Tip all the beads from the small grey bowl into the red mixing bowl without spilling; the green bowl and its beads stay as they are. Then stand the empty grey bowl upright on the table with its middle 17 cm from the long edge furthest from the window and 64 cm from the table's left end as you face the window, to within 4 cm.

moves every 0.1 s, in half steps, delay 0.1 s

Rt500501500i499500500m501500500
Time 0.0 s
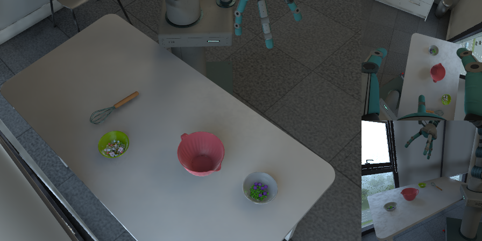C555 R547712481522589460411502455185t500394679i591553679m409553679e483669603

R500502498t500512500i490494500m510494500
R499508496500498502500
R498518489499496504500t500510499i491495499m509495499
R497528483497494504500t500507499i491495499m509495499
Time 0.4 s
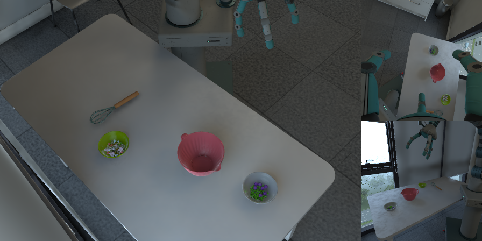C555 R547713480521589460411501454169t500406679i582547679m418547679e483669603

R496538477497490506500t500506500i490494500m510494500
R494544473499488508500t500506500i490494500m510494500
R495552471499486508500t500506500i489494500m511494500
R495554469498486510500t500507500i490494500m510494500
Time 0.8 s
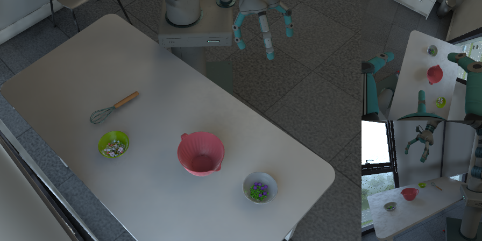C555 R546723475520590460415496447146t500414679i570540679m430540679e485669600

R495552469498484510500t500508500i490494500m510494500
R495554469498482510500t500509500i490494500m510494500
R493554470498482510500t500509500i490494500m510494500
R493554470498482510500t500509500i490494500m510494500
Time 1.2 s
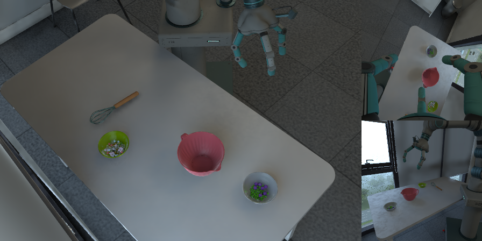C555 R544735468518591462423489437119t500424679i558533679m443533679e488671594

R495552469500482510500t500509500i490494500m510494500
R495552469500482512500t500509500i490494500m510494500
R493552470498482510500t500512500i490494500m510494500
R494550473498482510500t500512500i496498500m504498500
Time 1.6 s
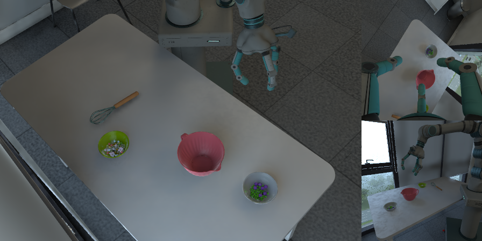C555 R543747461516592465435483426093t500436679i546526679m454526679e492674586

R494550473498482510500t500512500i495498500m505498500
R494550473497480508500t500512500i497498500m503498500
R493550472497480508500t500503500i494497499m506497499
R493548472494480509500t500512497i481489494m519489494
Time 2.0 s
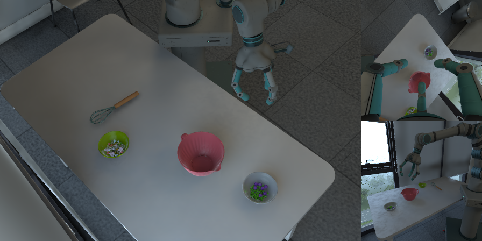C555 R542758455515593466448478418074t500451679i540523679m460523679e495676579

R494550473494480509500t500504499i495497499m505497499
R496548473497482508500t500514497i488493496m512493496
R494550475497482508500t500498502i510506503m490506503
R494550475495480507500
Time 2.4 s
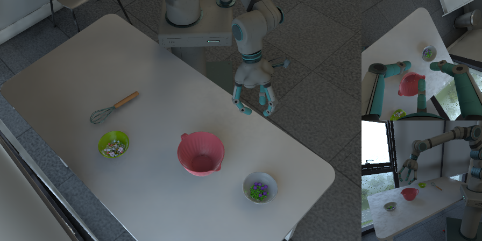C555 R540769449513593466462473412049t500462677i528516676m472516676e497680573

R494550475497480508500
R494550475497480508500
R494550473495480507500t500499500
R494552475496482510500
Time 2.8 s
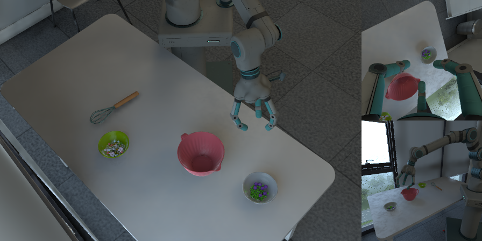C555 R539782442513593465481468407069t500456679i538522679m462522679e500686565

R494552473496482510500
R496552473497480508500
R496554473495480507500
R494554473495480507500
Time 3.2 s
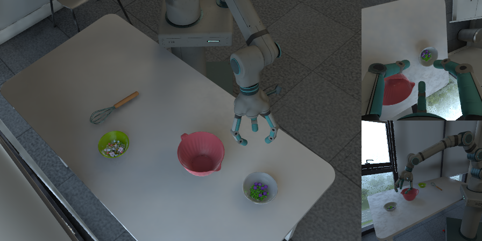C555 R538794436512593465497465406069t500455679i538522679m462522679e502692558

R496556475497480508500
R496554475497482508500
R498556475497482508500
R498556475497482508500
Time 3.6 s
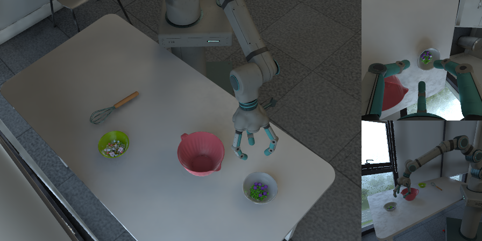C555 R537805431512593465511464408069t500455679i538522679m462522679e504697552

R498552477497484506500
R499544480497486504500
R503536484497490504500
R502530488497492504500
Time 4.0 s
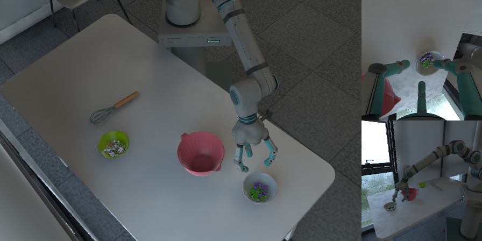C555 R537817426512593465524463410069t500455679i538522679m462522679e505705546

R502522490498494502500
R501516494498496502500
hold
hold
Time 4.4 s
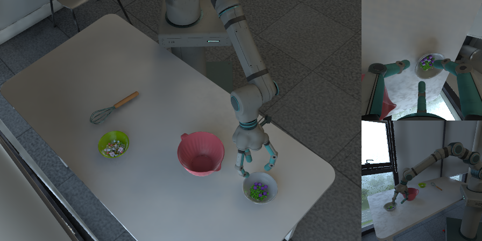C555 R537821424511593464528462412069t500455679i538522679m462522679e506709543

R500500500t500501500i500499500m500499500
R502504498t500512500i490494500m510494500
R503508494
R506516489t500513500i490494500m510494500
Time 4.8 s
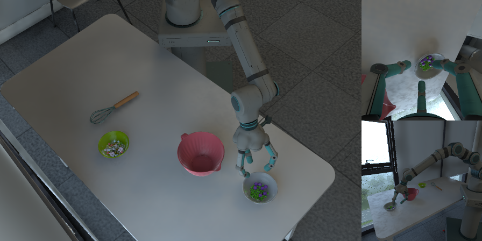C555 R538822424511593464528462412053t500465679i532518679m468518679e507710543

R506524487t500506500i496498500m504498500
R504532487500498500500t500504500i496498500m504498500
R504534487t500503499i496498499m504498499
R504532489t500509496i489494495m511494495
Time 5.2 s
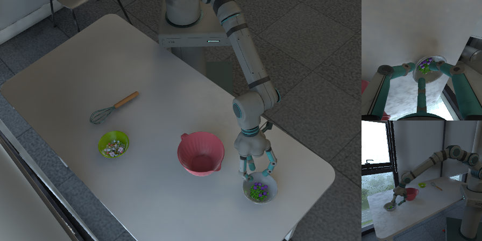C555 R539828421511593465529463412041t500471679i527515679m473515679e508714540

R503526492t500503499i497498499m503498499
R501518496t500506498i493496497m507496497
R500510498t500495502i504502503m496502503
hold
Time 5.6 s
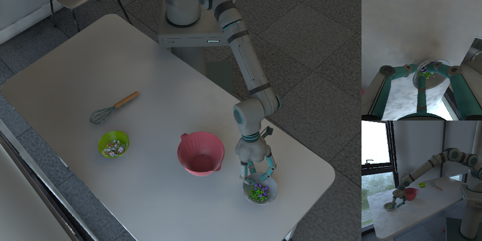C555 R539833419512593464529463412026t500477677i520511676m480511676e509719538

hold
hold
hold
R500500502t500504500i496498500m504498500
R499500504
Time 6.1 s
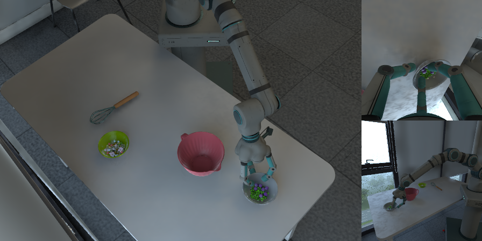C555 R539833419512593464529462412036t500472678i524514679m476514679e509719537

Rt500504500i495497500m505497500
R498500502t500504500i495497500m505497500
R498500502t500504500i496497500m504497500
R500498502t500504501i495497500m505497500
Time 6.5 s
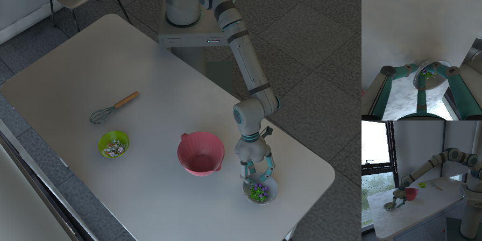C555 R539833420512593464529462412025t500477679i519511679m481511679e509718538

R500498502t500504501i495497500m505497500
Rt500505500i495497500m505497500
Rt500506500i495497500m505497500
R500500502t500506500i495497500m505497500
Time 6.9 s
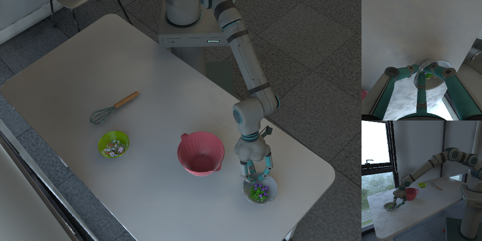C555 R539833420512593464529462412013t500482679i514508679m487507679e509718538

Rt500500499i494497499m505497499
Ri494496499m506497499
Rt500513493i486492490m514492490
Rt500525487i475485479m525485479
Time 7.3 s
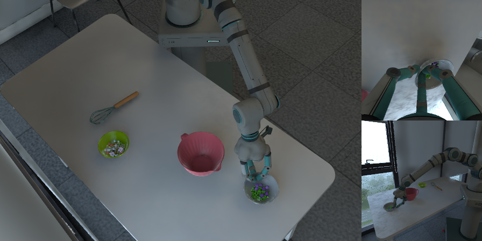C555 R539833420512593464529462412005t500483679i508505680m491505680e509718538

Rt500532480i466481467m534481467
Rm533481469
Ri467480469
hold
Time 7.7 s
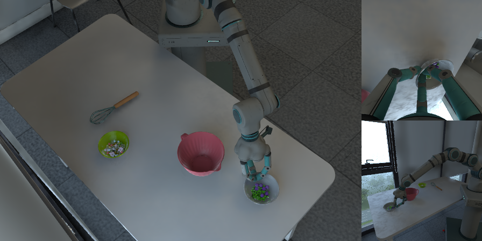C555 R539833420512593464529462412000t500488678i507505678m494505678e509718538

R500498500
R500492500
R500484500
R500472502500502500500
R497462504
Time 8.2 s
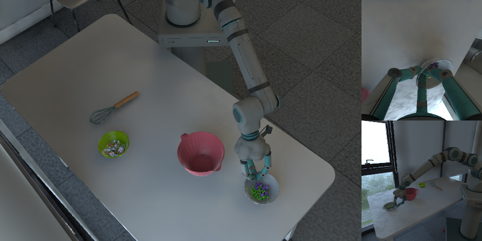C555 R539832420512593464529462412000t500488678i507505678m494505678e508717538

R496448510500502500500
R491438519500504500500
R486430532498508500500
R478432547500510500500
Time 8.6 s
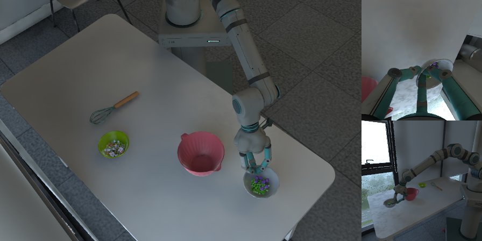C555 R538821423511593464527462411000t500488678i507505678m494505678e507710543

R472436558500510500500
R468446570500510500500
R465458577500512500500
R462470581500512502500
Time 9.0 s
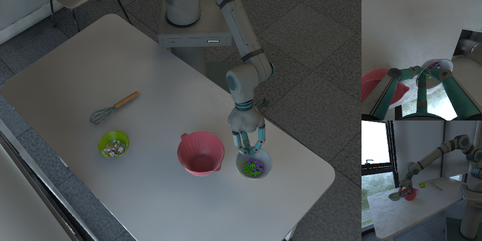C555 R531806438509592461519461410000t500488678i507505678m494505678e500691560

R462478583500512502500
R461484585500510500500
R462492579500508500500
R466498571500508500500
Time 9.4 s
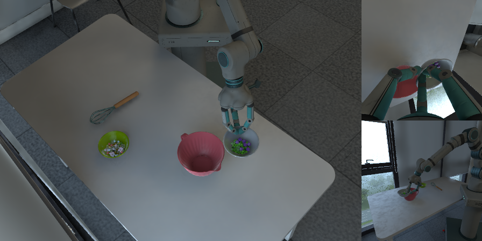C555 R523801454505591460512460409000t500488678i507505678m494505678e495682572

R474502558500506500500
R480500545500504500500
R484502532
R491502519
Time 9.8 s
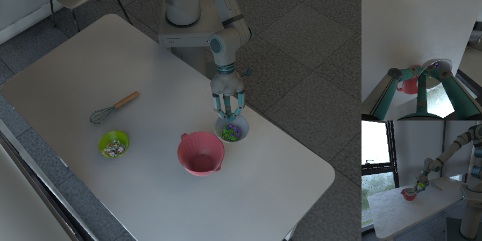C555 R517801467504591459508459409000t500488678i507505678m494505678e490678583

hold
R500500502
R500498500
hold
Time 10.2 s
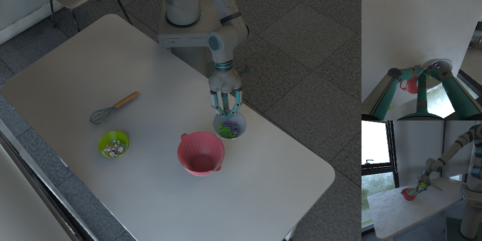C555 R516802470504591459508459409000t500488678i507505678m494505678e490677585

hold
hold
R498496500503502496500
R496492497508502489500
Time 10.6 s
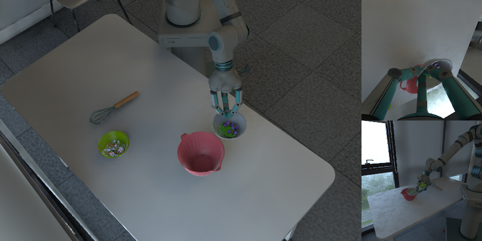C555 R516801470504591460508459409000t500488678i507505678m494505678e490677585

R493488493511502482500
R491488490515504474500
R491486484518508468500
R488488478518510467500
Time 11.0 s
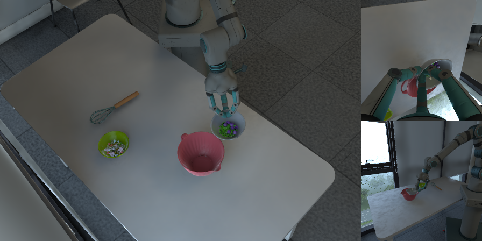C555 R515799469515593466500466406000t500488678i507505678m494505678e488677582

R486488475516512468500
R484488475514514468500
R482490475512516467500
R480492474512516467500
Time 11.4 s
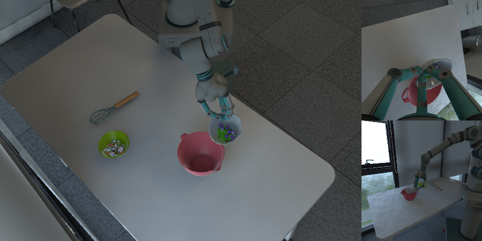C555 R513797464535590474484479404000t500489678i507505678m494505678e484679574

R480494476512516467500
R481496481510516467500
R483498483510516467500
R483498483510514467500
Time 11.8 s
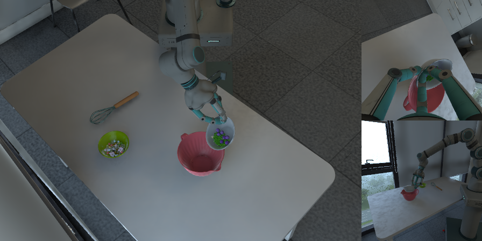C555 R509795459553581476468493406000t500489678i507505678m494505678e479683566

R484498485510512465500
R486498489510512465500
R483500491508510467500
R483502491505508468500
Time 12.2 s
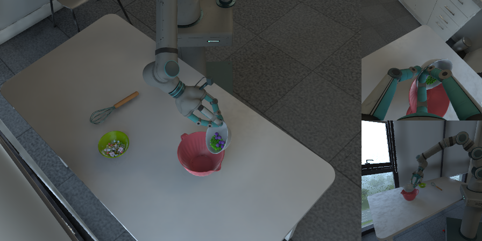C555 R507794456570567475458509410000t500489678i507505678m494505678e473687559

R483502493505506468500
R481502495507504471500
R478504496505502472500
R480504497505502472500
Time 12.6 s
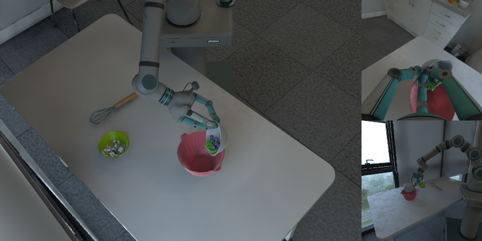C555 R503794454582551474458524413000t500489678i507505678m494505678e466693553

R480506497505502472500
R480506497504500474500
R480506497504500474500
R481506495505500472500
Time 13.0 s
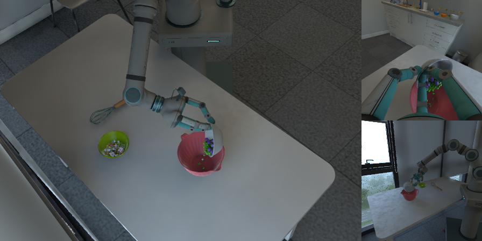C555 R499795453591534475463535414000t500489678i507505678m494505678e460701547

R480504497505500472500
R482502497504500474500
R484500497504500478500
R488498498503500482500
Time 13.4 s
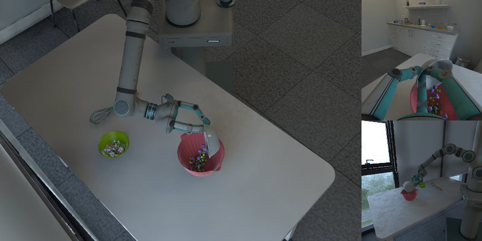C555 R495795452596516476471545415000t500489678i507505678m494505678e454710541

R490498498502500486500
R494500499501500492500
R498498500499500496500
hold
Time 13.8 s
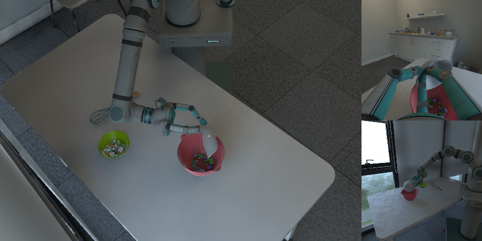C555 R493794452597507476476549416000t500489678i507505678m494505678e451715539

hold
hold
hold
hold
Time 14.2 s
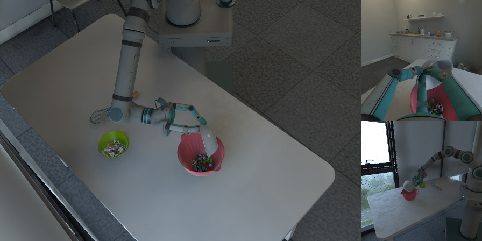C555 R493794452597506476476549416000t500489678i507505678m494505678e451715539

hold
R500500500
hold
hold
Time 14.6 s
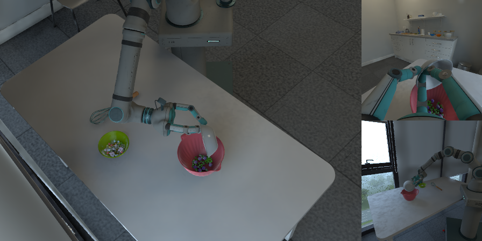C555 R493794452597506476476549416000t500489678i507505678m494505678e451715539

hold
hold
R498490514499500506500
R493482529496498511500
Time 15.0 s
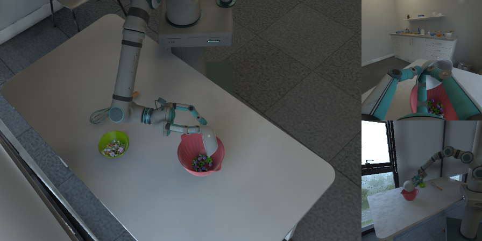C555 R493794452597506476476549416000t500489678i507505678m494505678e451715539

R488478545492496521500
R486484560493494529500
R485486562490492535500
R486494560490492537500e522430552
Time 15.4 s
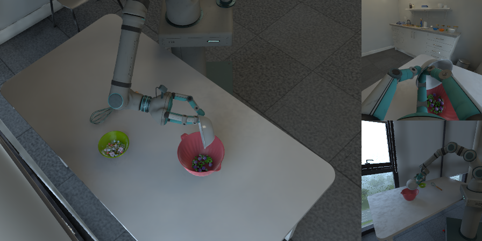C555 R490791462595520477471541413000t500489678i507505678m494505678e453703547

R488498557490492537500
R489500553490492537500
R490502549490492537500
R492504547490492537500
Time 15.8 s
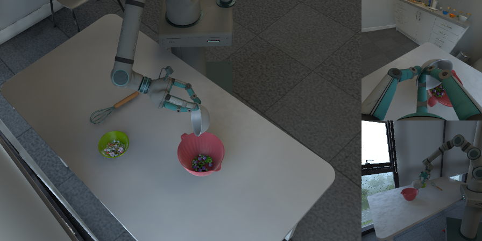C555 R487791475588543479466525409000t500489678i507505678m494505678e458689560

R492504547490492537500
R490504547490492537500
R492508545490492535500
R492510545490494535500
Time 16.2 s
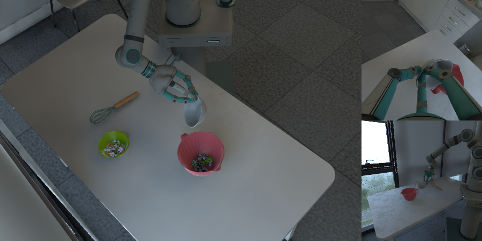C555 R485793485574564479467507406000t500489678i507505678m494505678e465680574

R493510543492494537500
R493510543492492537500
R494514546490492537500
R494516546490494537500
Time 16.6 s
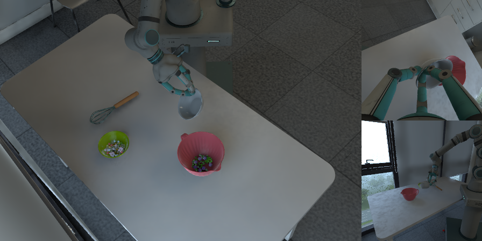C555 R482797496553582476473490404000t500489678i507505678m494505678e474673593

R492518545490494537500
R492522545490494537500
R494526548490494535500
R494530548490494535500
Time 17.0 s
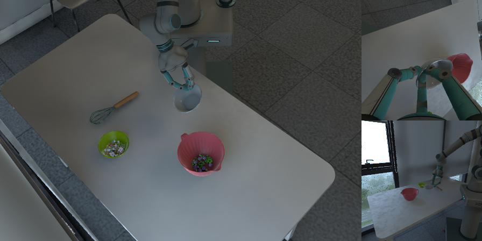C555 R480801505533590472481477405000t500489678i507505678m494505678e476671606

R493534543490496533500
R493534539491496529500
R494538535494496525500
R495544532495498519500e490516521
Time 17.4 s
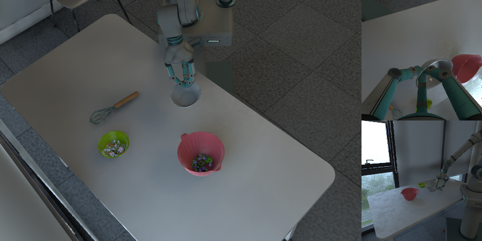C555 R478809515512593466492467406000t500489678i507505678m494505678e476671618

R495550530493498515500e490526521
R495554528494498513500e493534519
R496558522e497538508
R496556513e500540498
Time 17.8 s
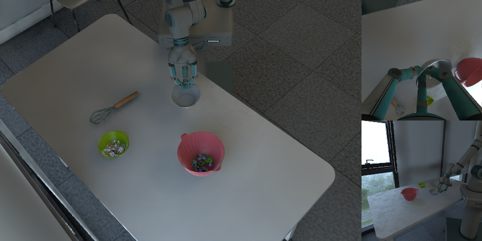C555 R477820521500593463499463407000t500489678i507505678m494505678e474676621

R497546508
R497536504
R498526502
R498516502
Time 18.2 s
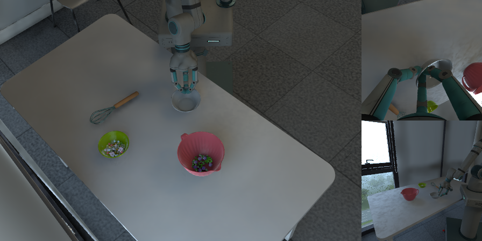C555 R476830523500593463499463407000t500489678i507505678m494505678e475683619

R500508500
R500504500
hold
hold
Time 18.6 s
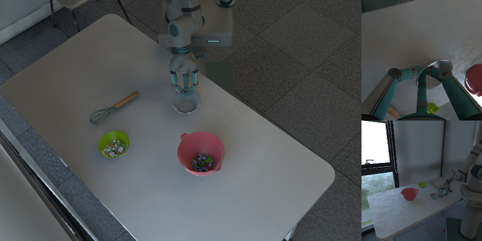C555 R476833523500593462499462407000t500489678i507505678m494505678e475685619

R498502498t500526483i469481471m530481472
Rt500511491i485490484m515490485
R500500498t500486499i511505497m488506498
R501500496t500477501i524513501m473514501
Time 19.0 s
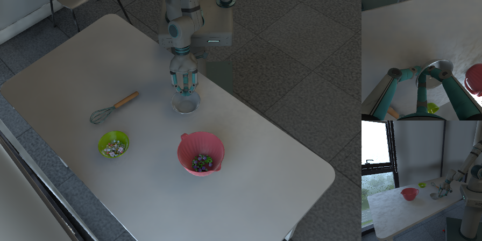C555 R476833523500593462499462407000t500488678i507505678m494505677e475685619

Rt500478502i526515504m473515504
R501498496t500482502
R501498496t500492500i509505501
Rt500496500
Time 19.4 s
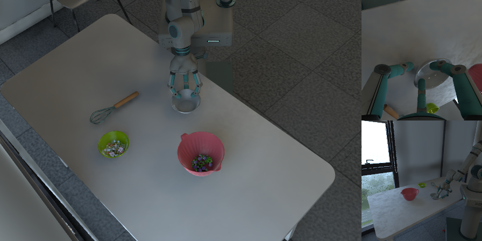C555 R476833522500593462499462407056t500462679i532519679m467519679e475685618

R500494500
R500488502
R499478504
R499468506
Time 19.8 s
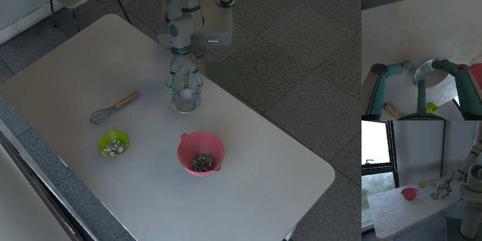C555 R476832522500593462499462407060t500460679i534520679m466520679e475684618

R499454506e487492542
R499446508e481506564
R501436508e475516577
R502430511e474524581
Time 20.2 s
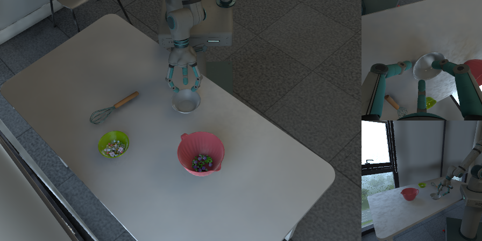C555 R476822523500592462499462408060t500460679i534520679m466520679e472682628

R502436511e476526569
R501448508e484518548
R499464504
R500478502
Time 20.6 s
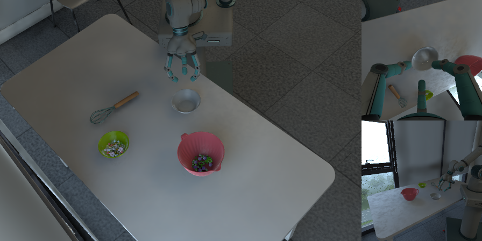C555 R476809526500592462499462408060t500460679i534520679m466520679e467687644

R500490500
R500496500
hold
hold
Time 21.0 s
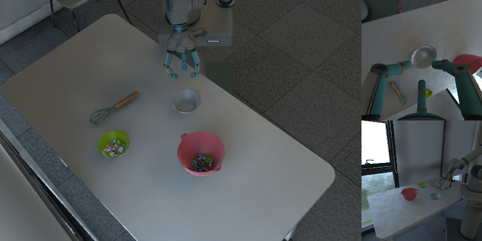C555 R476806526500593462499462407060t500460679i534520679m466520679e467688646

hold
hold
hold
hold
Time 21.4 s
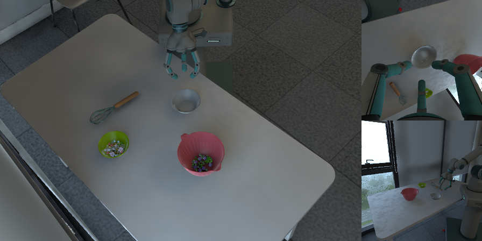C555 R476806526500593462499462407060t500460679i534520679m466520679e467688646

hold
hold
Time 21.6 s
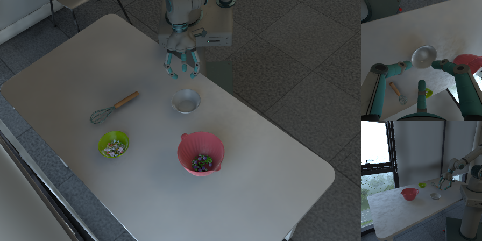C555 R476806526500593462499462407060t500460679i534520679m466520679e467688646

hold
hold
hold
hold
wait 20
done
